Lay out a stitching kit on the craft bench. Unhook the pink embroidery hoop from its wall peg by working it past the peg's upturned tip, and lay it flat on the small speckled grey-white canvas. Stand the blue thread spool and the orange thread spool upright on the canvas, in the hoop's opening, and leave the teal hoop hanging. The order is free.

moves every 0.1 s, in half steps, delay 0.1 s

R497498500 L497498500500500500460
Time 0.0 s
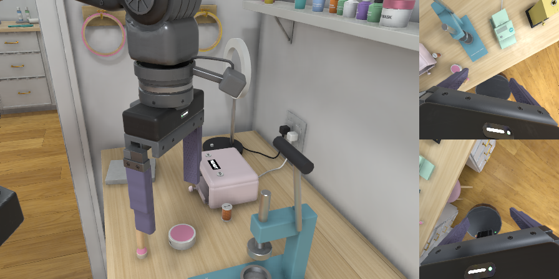C528 R419574267500600500455500410110e343491301 L488574343500600500456500410110e414500383

L497498508501498498460
L495498518504496498460
L488496538509494494500
L483494559516490491460
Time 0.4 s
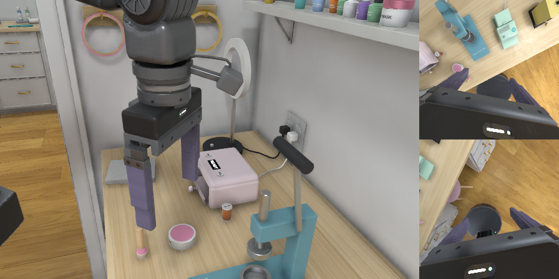C528 R418574267500600500455500410110e343491301 L488574345501600502458503409104e413499384

L477494582521484490460
L472492595524480487460
L469490603526480487460
L470490606526480487460
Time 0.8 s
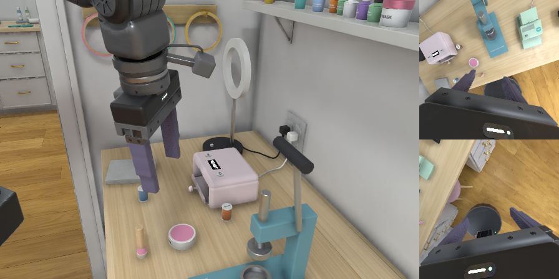C528 R418574267500600500456500410110e343491301 L482572367509597521472523407064e404494396

L473492598525480488467
L476492583522482489500e473494525
L479492576521484490500e465492505
L476490573521484490500e463490501
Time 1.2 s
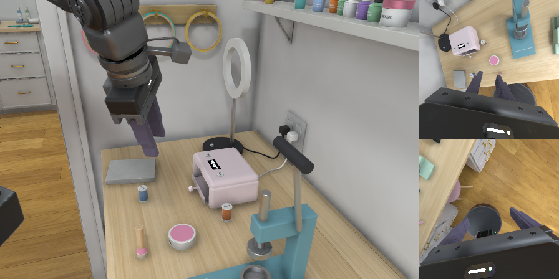C528 R419574267500600500456500410110e343491301 L477571384513592537486538409032e399493404

L475490578521484490500e462490498
L473490584521484490500e452490478
L469488593525482488500e431488437
L466484601528478485500e423492405
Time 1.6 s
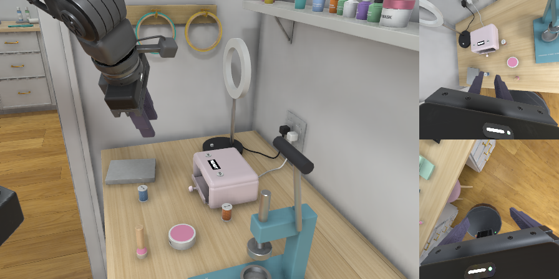C528 R419574267500600500455500410110e343491301 L471570404514582555502555417031e387490399

L465484605528478485500e433504390
L465486605526478487500e454512405
L465486605526478487500
L467486604528480485500
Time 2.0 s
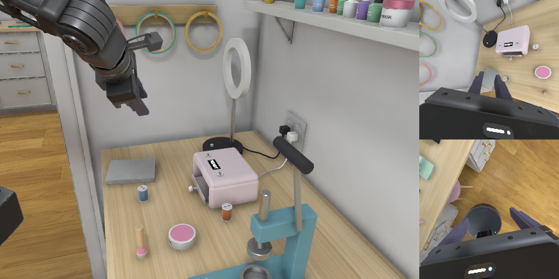C528 R418574266500600500455500410110e343491301 L464567424512570570519568429031e377491383

L467486604529480486500
L465486602529478486500e514514456
R499500502 L466486601528478485500
L468486602526480487500
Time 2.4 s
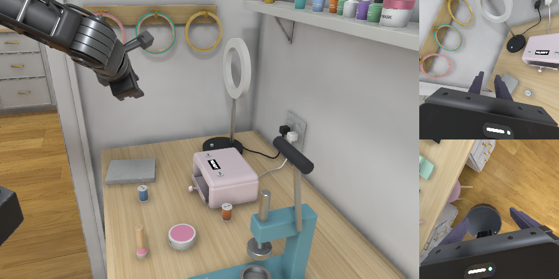C528 R418574267500600500455500410110e343491301 L456564450505551586539579452031e378495370

L465486602526480487500
L463486601528480485500e565520463
L464486600528480485500e579524470
L466488601528480485500e593530479
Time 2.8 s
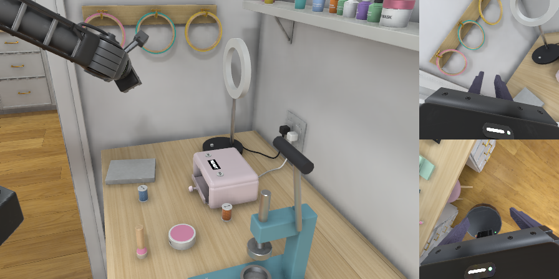C528 R418574267500600500456500410110e343490301 L448561472495532594553581475031e392499363

L466488598528480488500e605538490
L466486598528480488500e611544502
L466488598528480485500e612548517
L465490595525480486500e607552531
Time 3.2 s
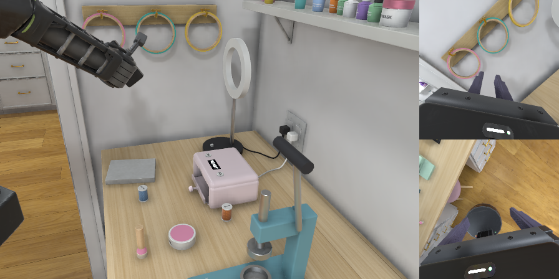C528 R419574267500600500455500410110e343491301 L441559491483515597561579498031e410505362

L469490586524484487500e595550539
L475490570520488489500e575542540
L481494548513490492500
L488498528508494496500
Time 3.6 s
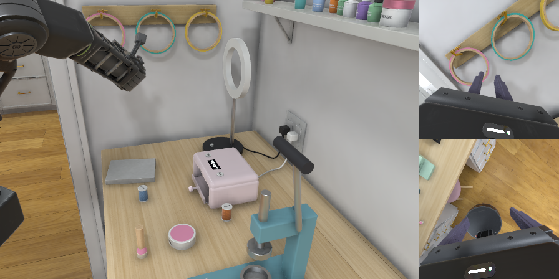C528 R419574267500600500455500410110e343491301 L435557508472502596567572519031e430516370

L494500513
hold
hold
L497498500
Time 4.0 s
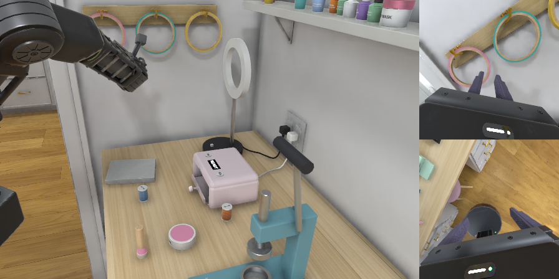C528 R419574267500600500456500410110e343491301 L434557510470500595567571521031e434518373

hold
hold
L496496499
hold
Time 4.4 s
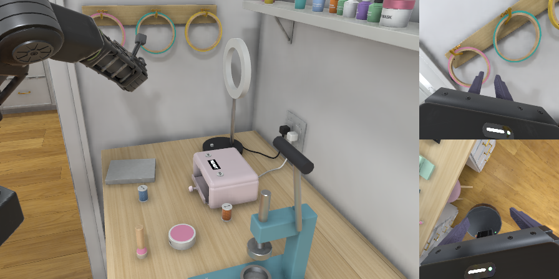C528 R419574267500600500456500410110e343491301 L434556510470500595567571521031e434518373

hold
L496498502
L493500510
L488500521
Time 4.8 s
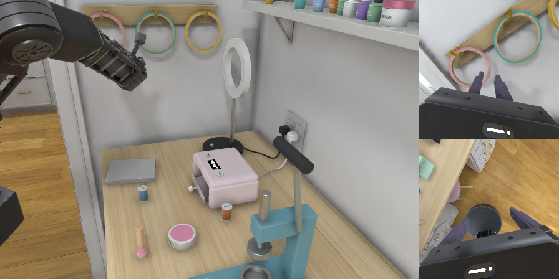C528 R419574267500600500455500410110e343491301 L434556511470500595567571521031e434518373

L482500536
L480502547
L484502537
L490500522500500500470
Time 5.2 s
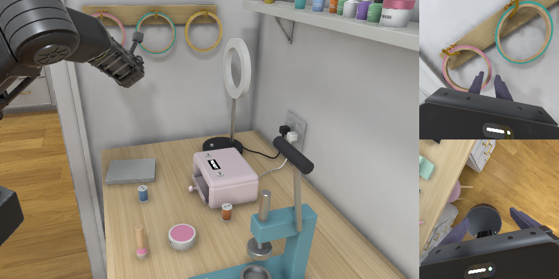C528 R419574267500600500455500410110e343491301 L430557519470500595567571522031e437520378

L495498511
L495498507
hold
hold
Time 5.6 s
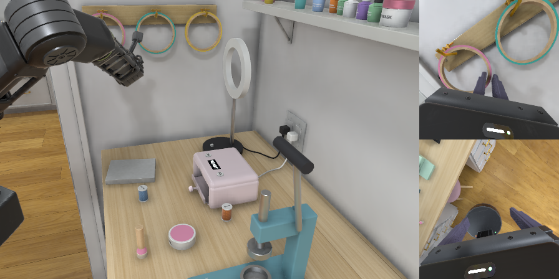C528 R419574267500600500456500410110e343491301 L429557521470499595567571522009e439521381

hold
hold
hold
hold
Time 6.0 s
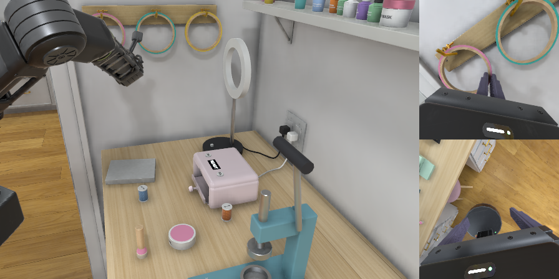C528 R419574267500600500456500410110e343491301 L429557521470500595567571522008e439521381

L497488500
L497476498
L499470492
L501472481
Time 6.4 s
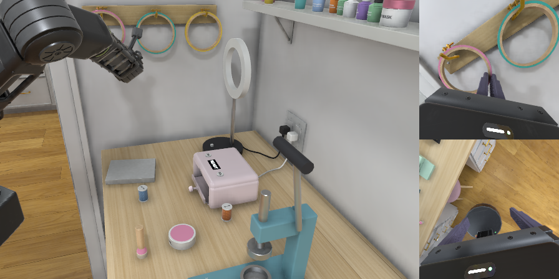C528 R419574267500600500455500410110e343491301 L430553521470500595567571521008e437519380

L509482462
L515492444
L516500438496500499500
L515510440488500496500
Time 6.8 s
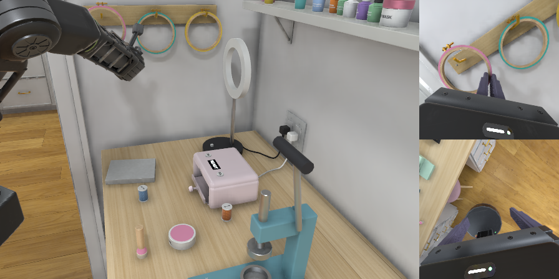C528 R419574267500600500455500410110e343491301 L433551512470500596567571521008e433517374

L516528443479500495500
L519546445470502494500
L519556448466502493500
L517562451464502492500e443452533
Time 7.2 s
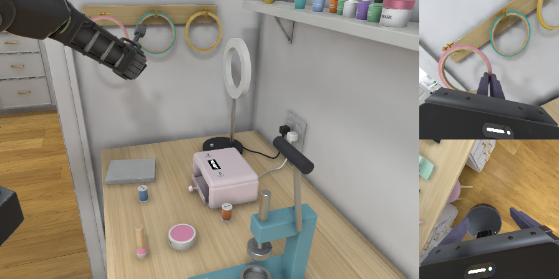C528 R418574267500600500456500410110e343491301 L438560497472522594571570505008e417506370

L518564454462502491500
L517564455462502491500
L518562457464502492500
L517562458463502494500
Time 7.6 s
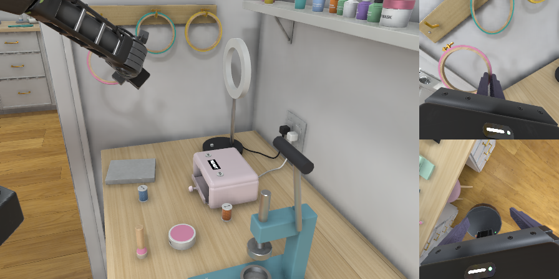C528 R418574267500600500455500410110e343491301 L442575487476548584576564485008e407498379

L516562460463504494500
L515562461464504492500e473482559
L516562463464502492500
L515560464464502492500
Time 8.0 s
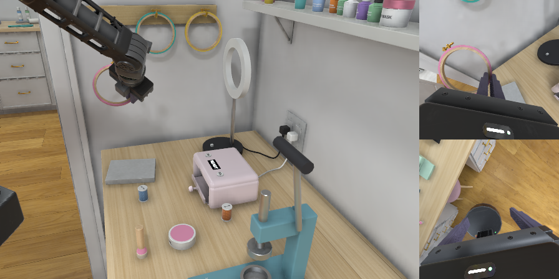C528 R418574267500600500455500410110e343491301 L446589479481571568578552467008e402494391

L514560466464502492500
L513558468462502491500
L512558472462504491500
L512558476465504490500
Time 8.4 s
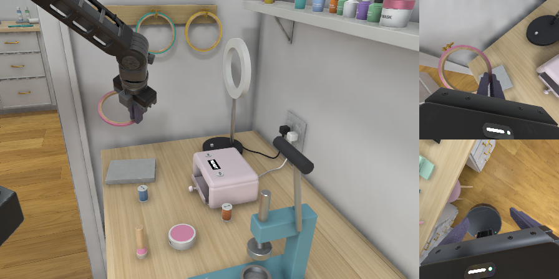C528 R418574267500600500456500410110e343491301 L450602471488588546581535452008e399493405

L510558478465502490500
L510558478464502492500
L508562481464504492500
L508568486466504493500
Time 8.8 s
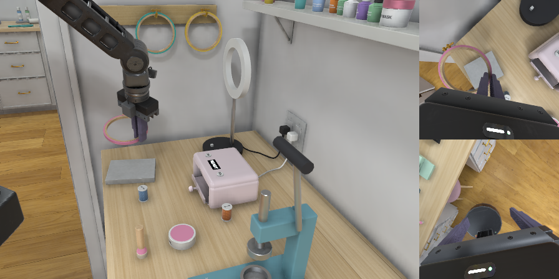C528 R418574267500600500456500410110e343491301 L453616467495598520581516444008e398496421

L505570489470502494500
L502568490476502493500
L500550493485502494500
L500530497492500497500
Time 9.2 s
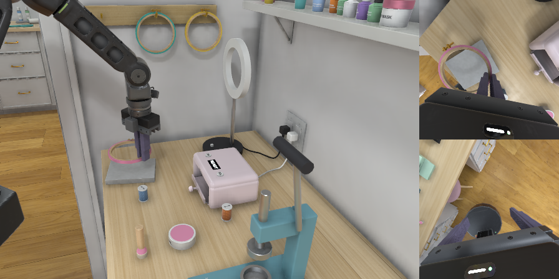C528 R418574267500600500455500410110e343491301 L454630465499600502581502441008e397504437

L500512497
hold
hold
hold
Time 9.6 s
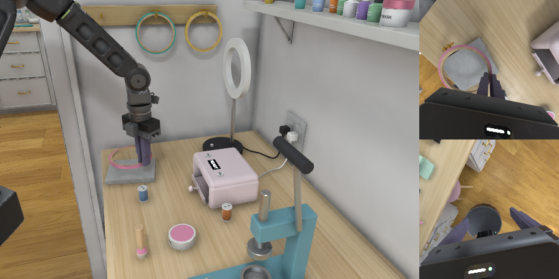C528 R418574267500600500455500410110e343491301 L454633465500600500581500441008e396507442

L497506500
L497518500
L497532500
L497540500500502500500
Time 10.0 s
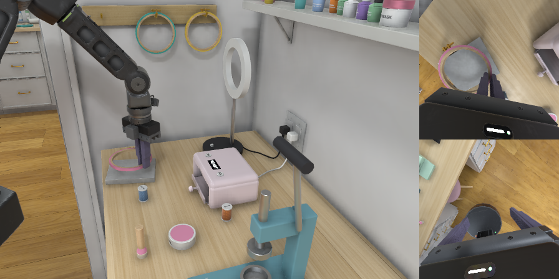C528 R418574267500600500456500410110e343491301 L454637465500600500581500441008e397509445

L498536499
L498524499500500500514e498520523
Le495512514
L498500499
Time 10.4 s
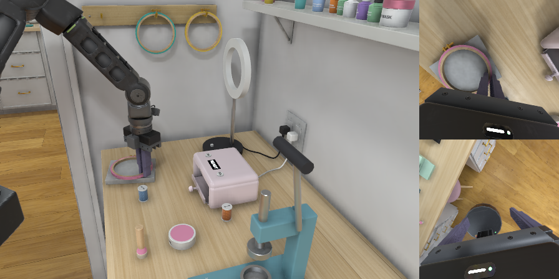C528 R419574267500600500455500410110e343491301 L454643465500600500580500440008e397514450

hold
hold
hold
hold
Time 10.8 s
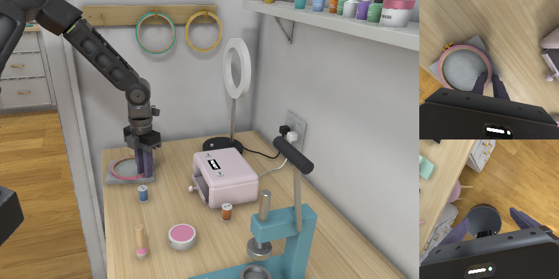C528 R418574267500600500455500410110e343491301 L454643465500600500580500440022e397514450

hold
L498488499
L497474498500500500519
L497456493
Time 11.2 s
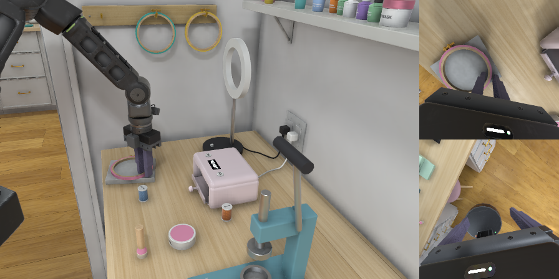C528 R419574267500600500455500410110e343491301 L454641465500600500580500440022e396513450

L499442487499500502500
L500444476495500504500
L503456461492500504500
L506474439489500509500
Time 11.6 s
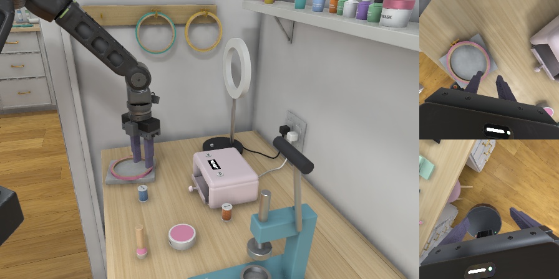C528 R418574267500600500455500410110e343491301 L454629460498600497580500440041e395506441

L506490421485500511500
L506502421486500510500
L504510427490500508500
L502512448495500504500
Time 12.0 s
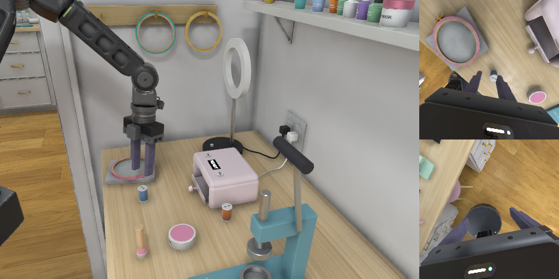C528 R418574267500600500456500410110e343491301 L456629445491599488580500440041e397507442

L501512471496500502500
L499506487
hold
hold
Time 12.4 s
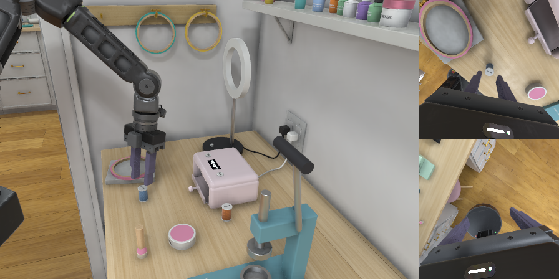C528 R419574267500600500456500410110e343491301 L456631439489598486580500440041e399510445

L498508496
L499522494501500498500
L500540497
L500550497
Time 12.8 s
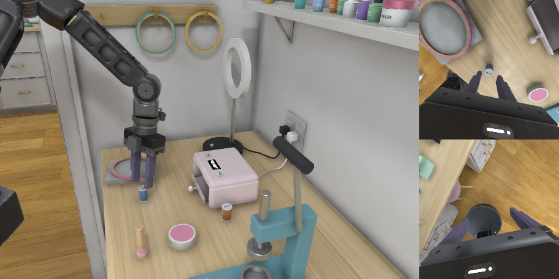C528 R418574267500600500455500410110e343491301 L457635439490599486580500440041e399511446

L500542497
L498526499501498498460
L498512499
L498504499500500500500e506500499
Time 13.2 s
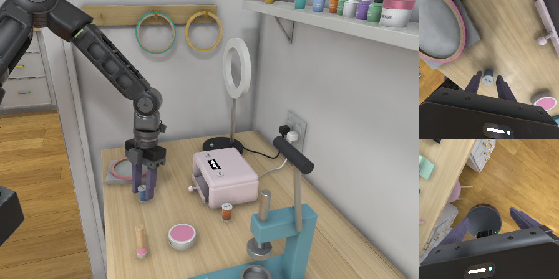C528 R419574267500600500456500410110e343491301 L456643438490599486581500441041e402517451

hold
hold
hold
hold
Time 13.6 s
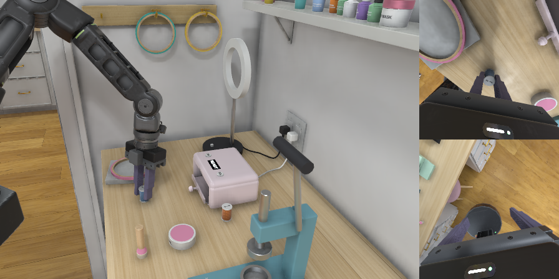C528 R419574267500600500456500410110e343491301 L457643438490599486581500441026e403517451

hold
hold
L498486499
L497474500
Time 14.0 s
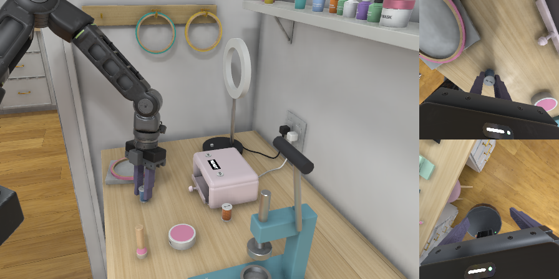C528 R419574267500600500455500410110e343491301 L457642438490599486581500441026e403516451

L494456508500496500500
L491444516500490500500
L485448531500482500500
L481458545500476500500
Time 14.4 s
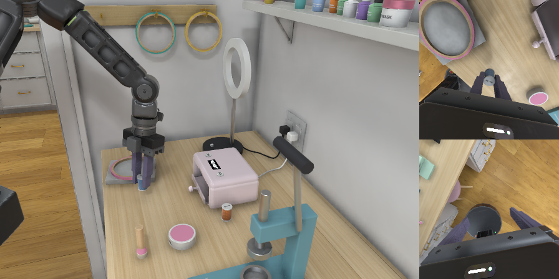C528 R418574267500600500456500410110e343491301 L455633441491599486584500445026e399511446

L475472556498470499500
L473484564500464500500
L472492568500462500500
L471496570500464500500
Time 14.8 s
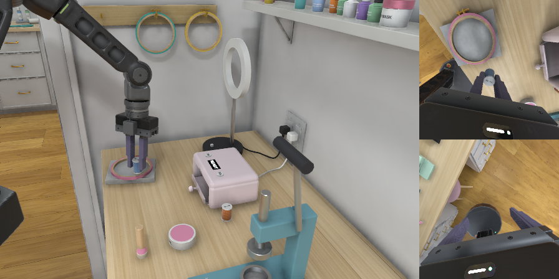C528 R418574267500600500455500410110e343491301 L450628454495599484595500468026e394506441

L470502571500464500500
L470504571500464500500e489510516
L472508568500468500500
L475512560502474501500
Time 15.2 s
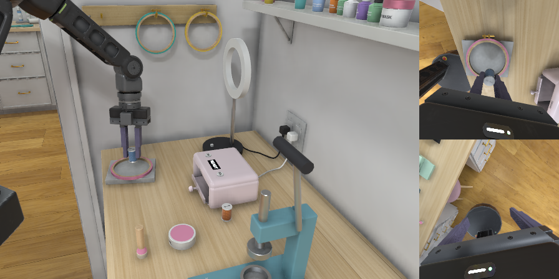C528 R418574267500600500456500410110e343491301 L443629472500598482600499497026e390508446

L481512545502482501500
L486508527501490498500
L492504511
hold
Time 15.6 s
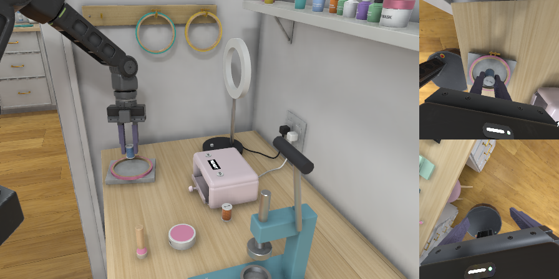C528 R418574267500600500456500410110e343491301 L440632479502598483600499507026e388511449

hold
hold
hold
hold
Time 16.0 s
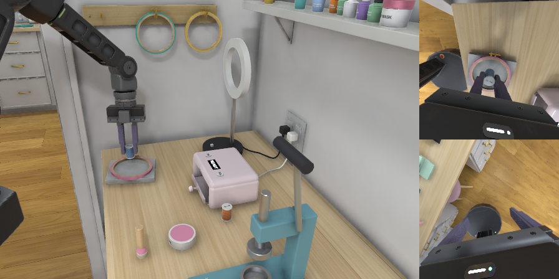C528 R418574267500600500456500410110e343491301 L440632479502598483600499507026e388511449

L502496497
hold
L500498497
hold
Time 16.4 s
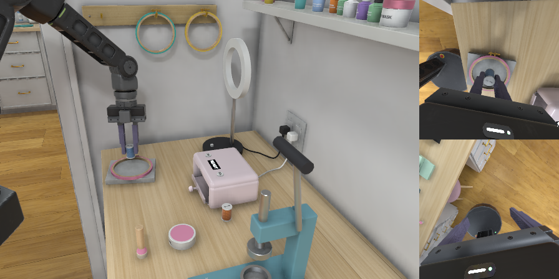C528 R418574267500600500455500410110e343491301 L440631479502598483600499506026e388511449

hold
L500504500
L499514502500500503500
L499524502
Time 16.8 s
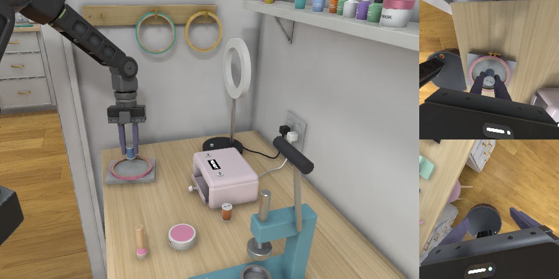C528 R418574267500600500455500410110e343491301 L440633479501598483600500506026e389512450

L499530502
L500526500
L500518500501500498513
hold
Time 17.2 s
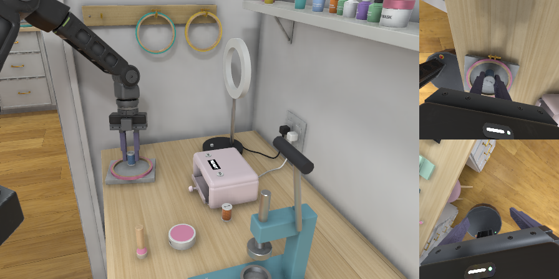C528 R418574267500600500456500410110e343491301 L440639479501598483600500506026e389515453

L497500498500500500500
hold
hold
hold
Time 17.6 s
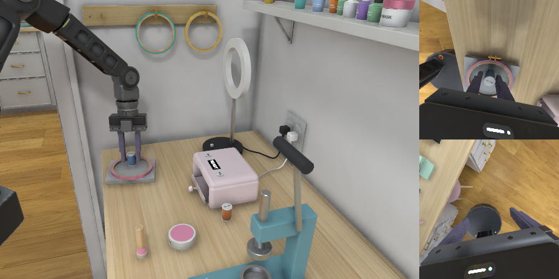C528 R418574267500600500455500410110e343491301 L440639479501599483600500506039e389516454

hold
hold
L500488500
L501472498
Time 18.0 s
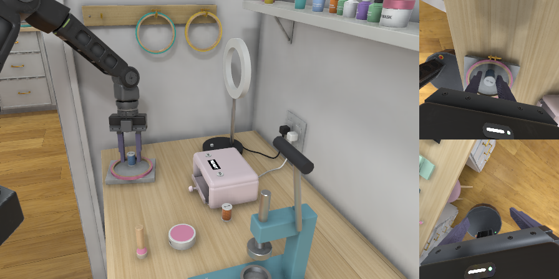C528 R418574267500600500455500410110e343491301 L440638479501598483600500506039e389515454

L498450499
L498432499
L500424497
L505426493
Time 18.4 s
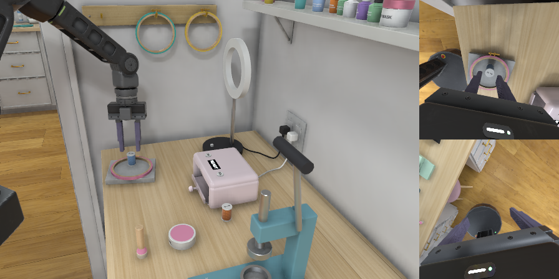C528 R418574267500600500455500410110e343491301 L441625479501599483600500506039e389508446

L515444486
L527464475502498501500
L545482460503496500500
L559492446503496500500
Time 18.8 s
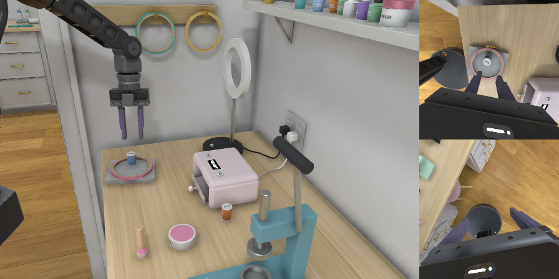C528 R418574267500600500455500410110e343491301 L447616474501599484600500508039e392503439

L572498438504496501500
L577500435504496501500
L580498434504494501500
L580498434506494499500
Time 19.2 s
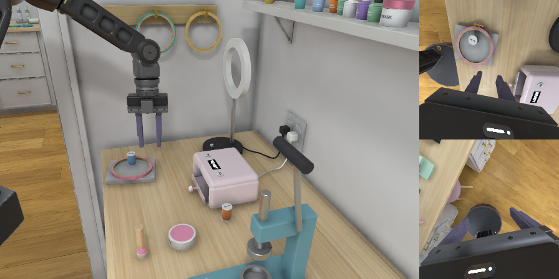C528 R418574267500600500456500410110e343491301 L462616462500599487599501511039e395505440

L580500431506496499500
L579498433506496499500
L579498433504494501500e553532508
L580498431506494499500
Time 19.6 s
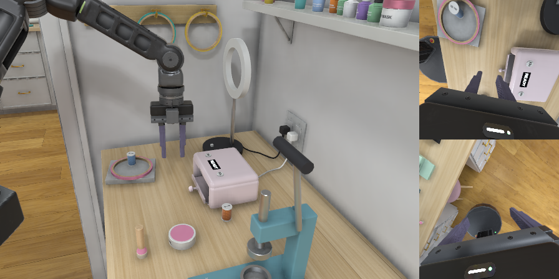C528 R418574267500600500456500410110e343491301 L483617446500600492599501515039e406513445

L580498431506494499500
L579498433506494499500
L579498433506496499500
L577498435506496499500
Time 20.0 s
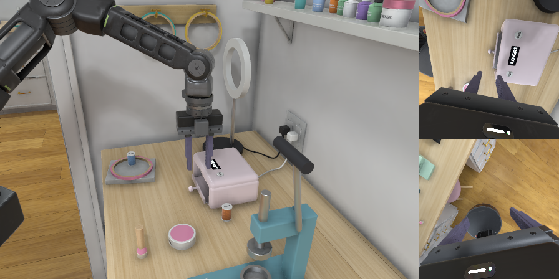C528 R419574267500600500455500410110e343491301 L499617433500600495598501519039e417520445

L568500440506496499500e565552480
L557504450504496498500
L540518464503496500500
L526532477503498500500
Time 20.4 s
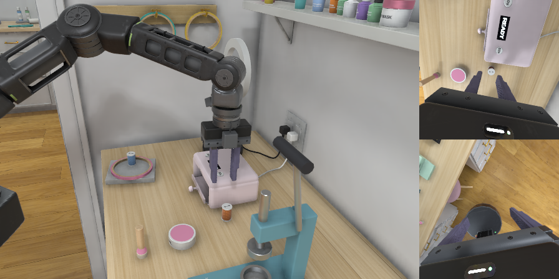C528 R419574267500600500456500410110e343491301 L513618421500600498597501522039e432531441

L512548489
L503556495501500498500e512538511
L498548499501498498500e508534513
L497530500
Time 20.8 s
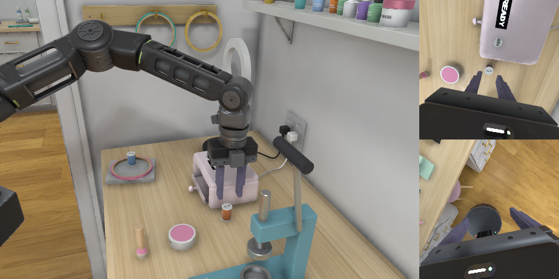C528 R419574267500600500455500410110e343491301 L516630419499600500597501524039e437541440

L498512499
hold
hold
hold
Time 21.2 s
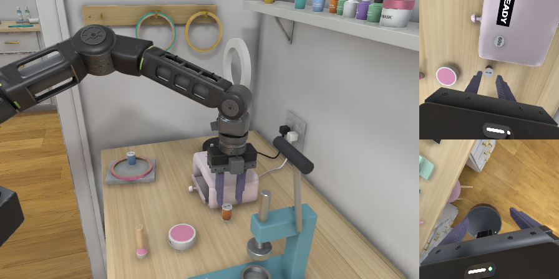C528 R419574267500600500455500410110e343491301 L516632419500600500597500524039e438541440

hold
L496496499
L494496501
hold
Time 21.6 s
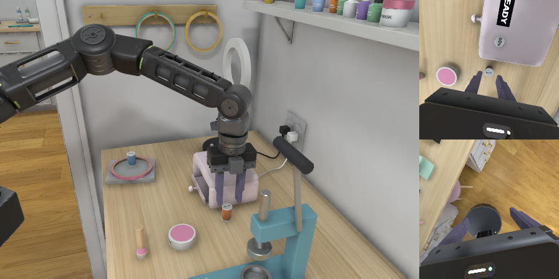C528 R419574267500600500456500410110e343491301 L516632419500600500597500524039e438541440

hold
hold
L495508504
L493520507
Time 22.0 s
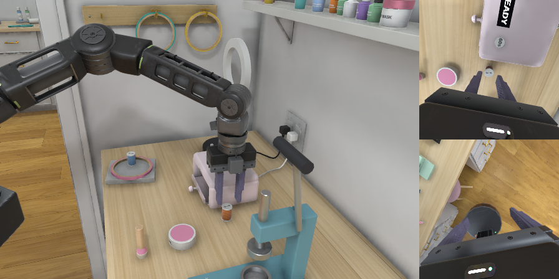C528 R419574267500600500456500410110e343491301 L516633419500600500597500524039e437541441

L493536507
L495546504e502534514
L497538500e504534512
L497522500501500498461e504518505
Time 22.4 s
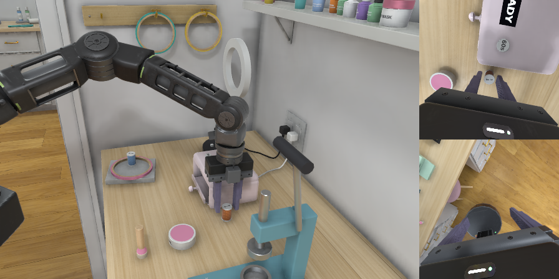C528 R419574267500600500455500410110e343491301 L515641420499600500597501524039e438545442

L498510499
L498504499
hold
hold
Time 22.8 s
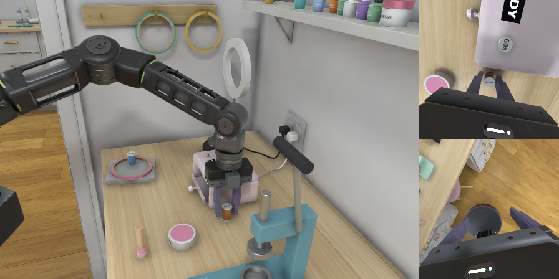C528 R419574267500600500455500410110e343491301 L515644421500600500597500524031e438548443

hold
hold
hold
hold
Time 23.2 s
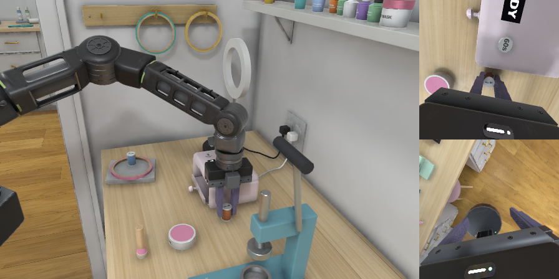C528 R419574267500600500456500410110e343491301 L515644421500600500597500524026e438548443

L498488499
L496476499
L489460505
L482448512
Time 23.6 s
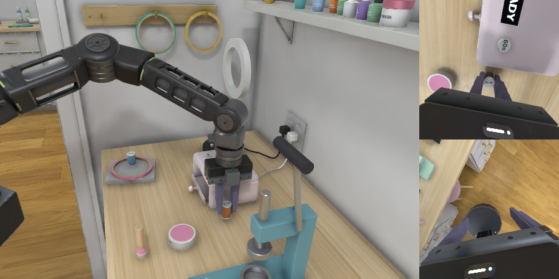C528 R419574267500600500456500410110e343491301 L514639421500600501597500524026e437545444

L465448522
L447456534
L432466545
L422478553499500502500
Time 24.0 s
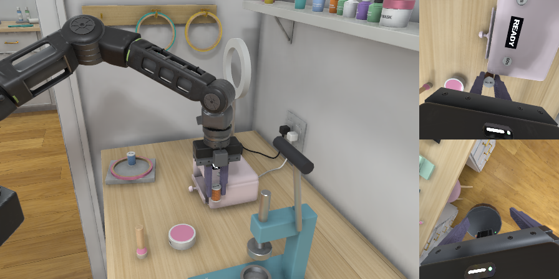C528 R419574267500600500455500410110e343491301 L506630426501600500597499523026e430537447

L414488560
L414494560
L413496559
L412498560
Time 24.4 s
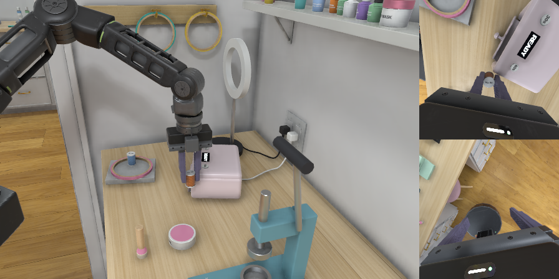C528 R419574267500600500455500410110e343491301 L488628438501600500597499523026e414526453

L414498560
L413498561
L414498557
L415500555
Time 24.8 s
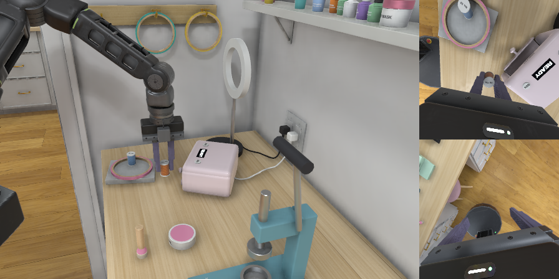C528 R419574267500600500456500410110e343491301 L467628453500600500597500524026e395514451

L417504556
L418506555
L427508549
L441510539
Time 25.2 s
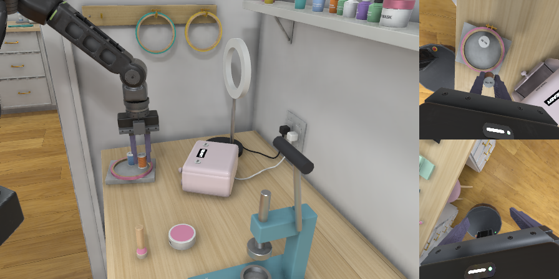C528 R418574267500600500455500410110e343491301 L449630465500600500597500523026e384509448

L459510527
L474508516
L488502506
hold
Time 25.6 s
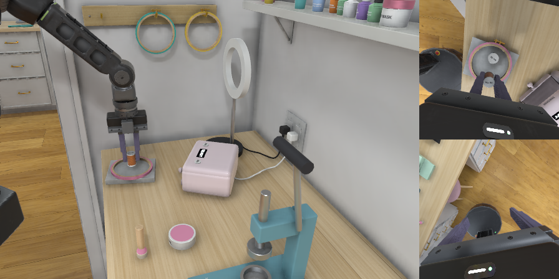C528 R418574267500600500455500410110e343491301 L443632469500600500597500523026e381509448

hold
hold
hold
hold
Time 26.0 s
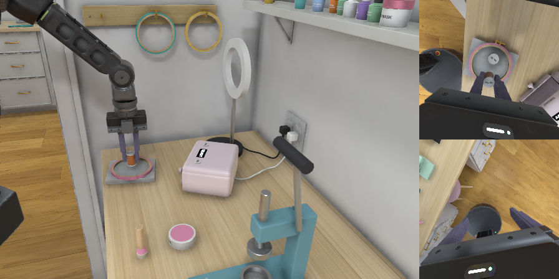C528 R418574267500600500456500410110e343491301 L443631469500600500597500523026e381509448

L500500500
hold
hold
hold
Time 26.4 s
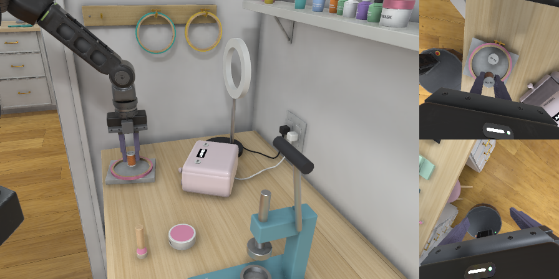C528 R418574267500600500455500410110e343491301 L443632469500600500597500524026e381509448

L500504497
L500512497
L498524499
L497530498
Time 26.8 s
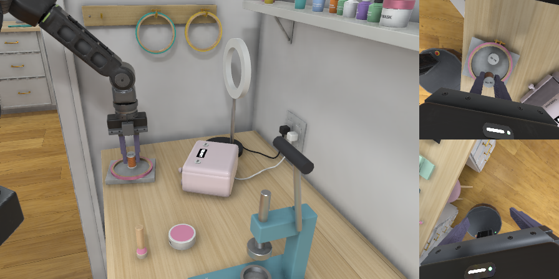C528 R418574267500600500455500410110e343491301 L443635469500600500597500524026e382511450

L498526499
L498516499500500500514
L498506499
hold
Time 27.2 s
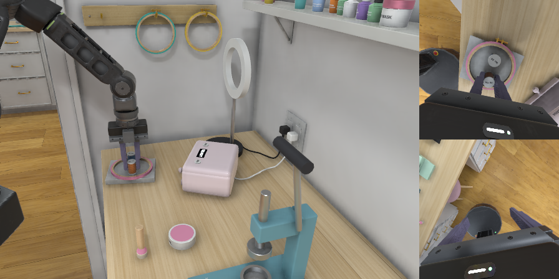C528 R418574267500600500455500410110e343491301 L443639469500600500597500523026e383513453

hold
hold
hold
hold
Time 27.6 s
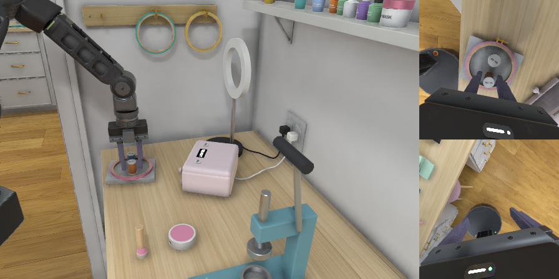C528 R418574267500600500455500410110e343491301 L443639469500600500597500524040e383513453

hold
L498486499
L498472499500500500540
L500452497500500500540
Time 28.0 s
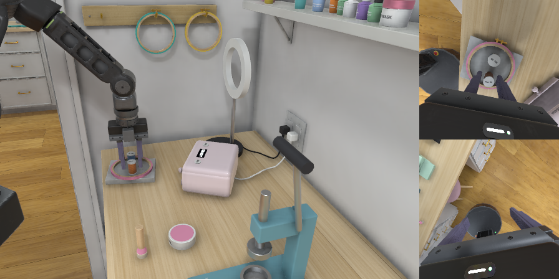C528 R418574267500600500456500410110e343491301 L443637469500600500597500524040e383513452

L506436495501500498540e486470468
L520434485500500500540
L534440475500500500540
L548452466500500500540
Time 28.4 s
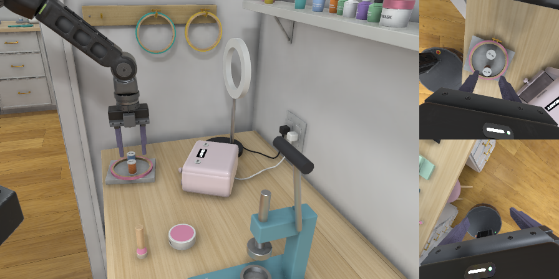C528 R418574267500600500455500410110e343491301 L447624467500600500597500524060e381507446

L556466461500500500540
L546480469500500500537
L525490481
L510496490
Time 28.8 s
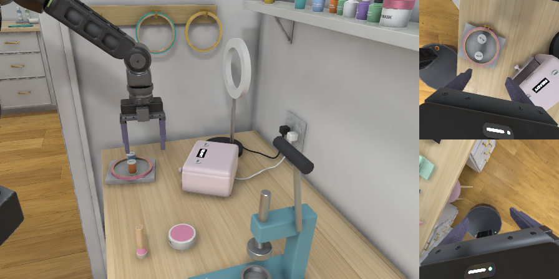C528 R419574267500600500456500410110e343491301 L457618460500600501597500524096e387505442

L502498497
hold
hold
L505502506498500499460
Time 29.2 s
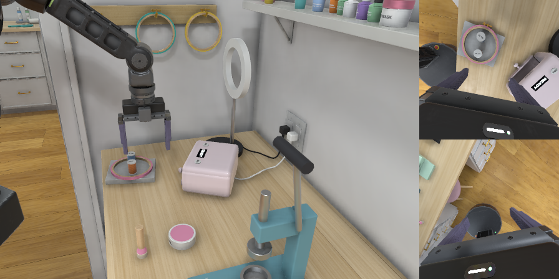C528 R418574267500600500455500410110e343491301 L458618459500600500597500524110e388505442

L514506515498500499460
L525512527500500500460
L532516535
L535518537500498500460
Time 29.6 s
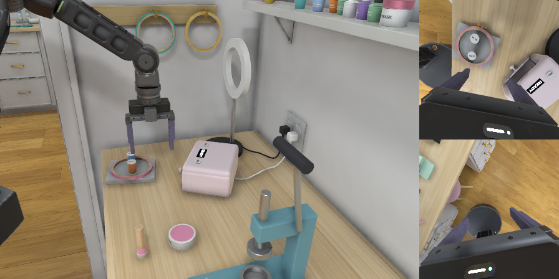C528 R418574267500600500455500410110e343491301 L463621465500600499597500524094e392511449

L534520538501498498460
L535520537501500498460
L536520532501500498464
L537522524
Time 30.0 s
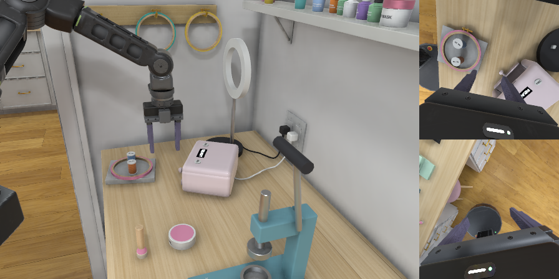C528 R418574267500600500455500410110e343491301 L471626473500600499597500524058e397521457

L535524510
L527524492
L522520479
L518512471
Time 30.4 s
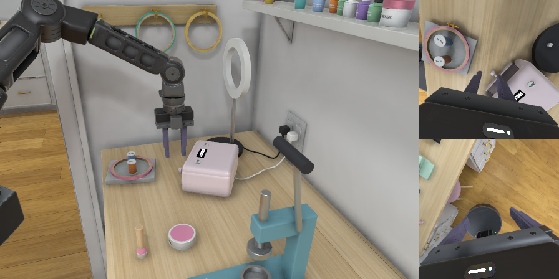C528 R419574267500600500456500410110e343491301 L478631473500600500597500524040e402528459

L515504469500498500500
L514500466
L518498461
L519498459
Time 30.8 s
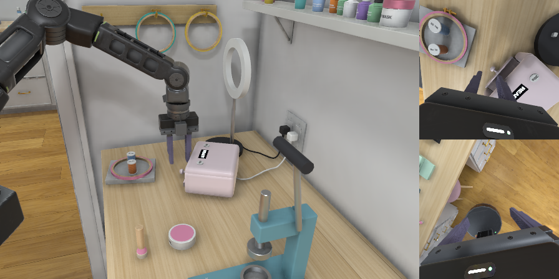C528 R418574267500600500456500410110e343491301 L481632467500600500597500526040e405528459

L520498458
L519496459
L520496461
L520498461
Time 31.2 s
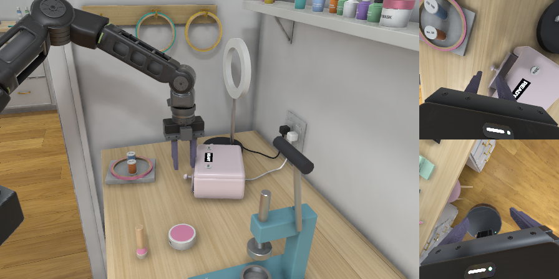C528 R418574267500600500455500410110e343491301 L485632459500600500597500526040e408528457

L520498461
L519498459
L519498459
L516496463
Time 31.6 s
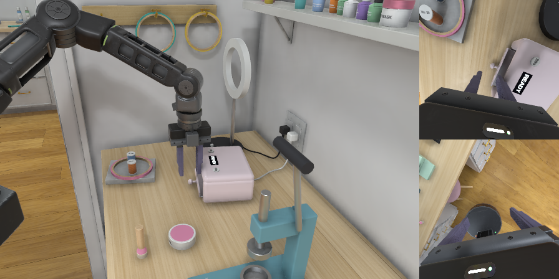C528 R419574267500600500455500410110e343491301 L490632449500600500597500526040e414529455

L518496464
L516498467
L510498475
L505498486
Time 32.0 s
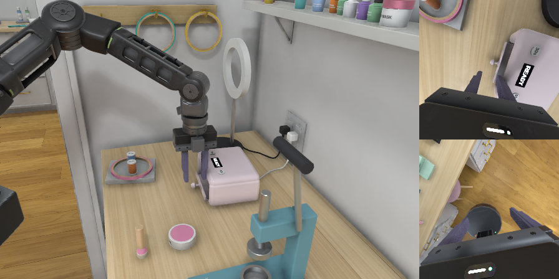C528 R419574267500600500456500410110e343491301 L494632443500600500597500525040e416530454

hold
hold
hold
L490494498
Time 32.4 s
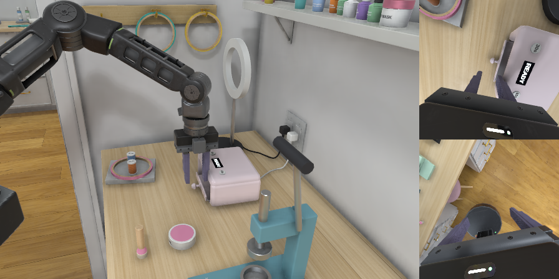C528 R419574267500600500455500410110e343491301 L494632442500600500597500525040e417530453

L479488495500500500540
L466474493500500500540
L455460491500500500540
L452446488500500500540
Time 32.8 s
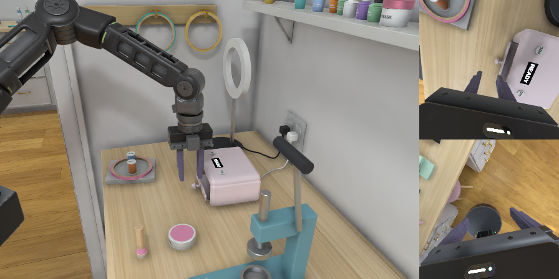C528 R419574267500600500455500410110e343491301 L489628441500600500597500525040e414526453

L455436491500500500540
L460436491500500500540
L464444492499500502540
L473458493499500502540
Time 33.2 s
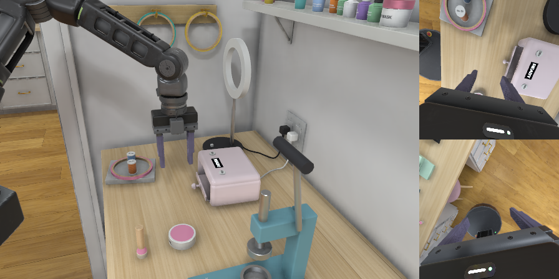C528 R418574267500600500455500410110e343491301 L479614439501600500597499525073e402511445

L482474495500500500537
L492488497
hold
hold
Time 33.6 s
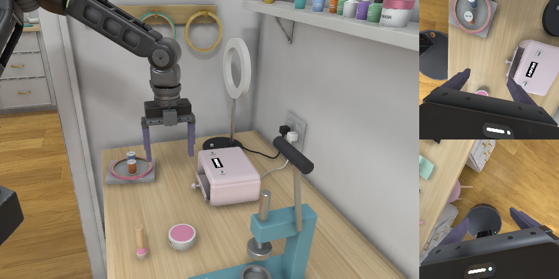C528 R418574267500600500455500410110e343491301 L477611438501600500597499525109e400508442

L497498500
hold
hold
hold
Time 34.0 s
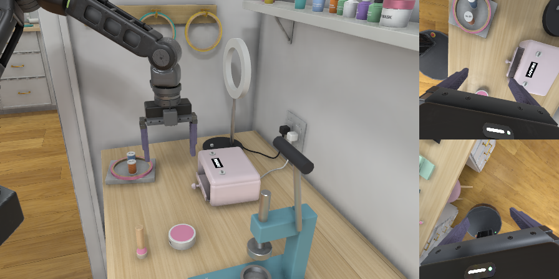C528 R419574267500600500456500410110e343491301 L477611438501600500597499525110e400508442

hold
hold
hold
hold
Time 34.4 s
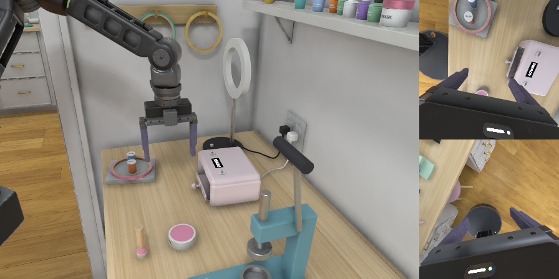C528 R419574267500600500456500410110e343491301 L477611438501600500597499525110e400508442

hold
hold
hold
hold
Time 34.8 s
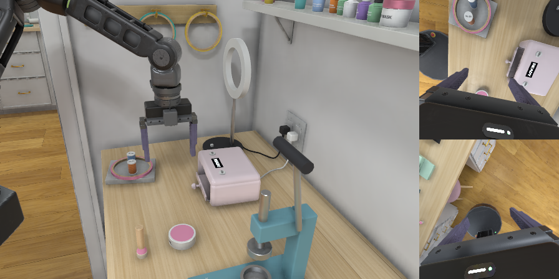C528 R419574267500600500456500410110e343491301 L477611438501600500597499525110e400508442

hold
hold
hold
hold
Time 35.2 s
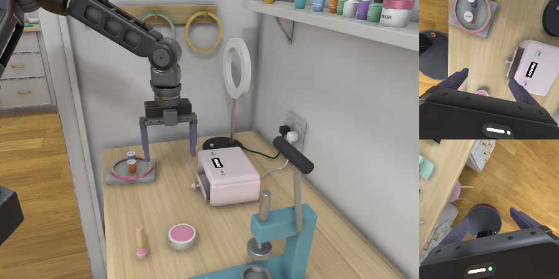C528 R419574267500600500456500410110e343491301 L477611438501600500597499525110e400508442

done
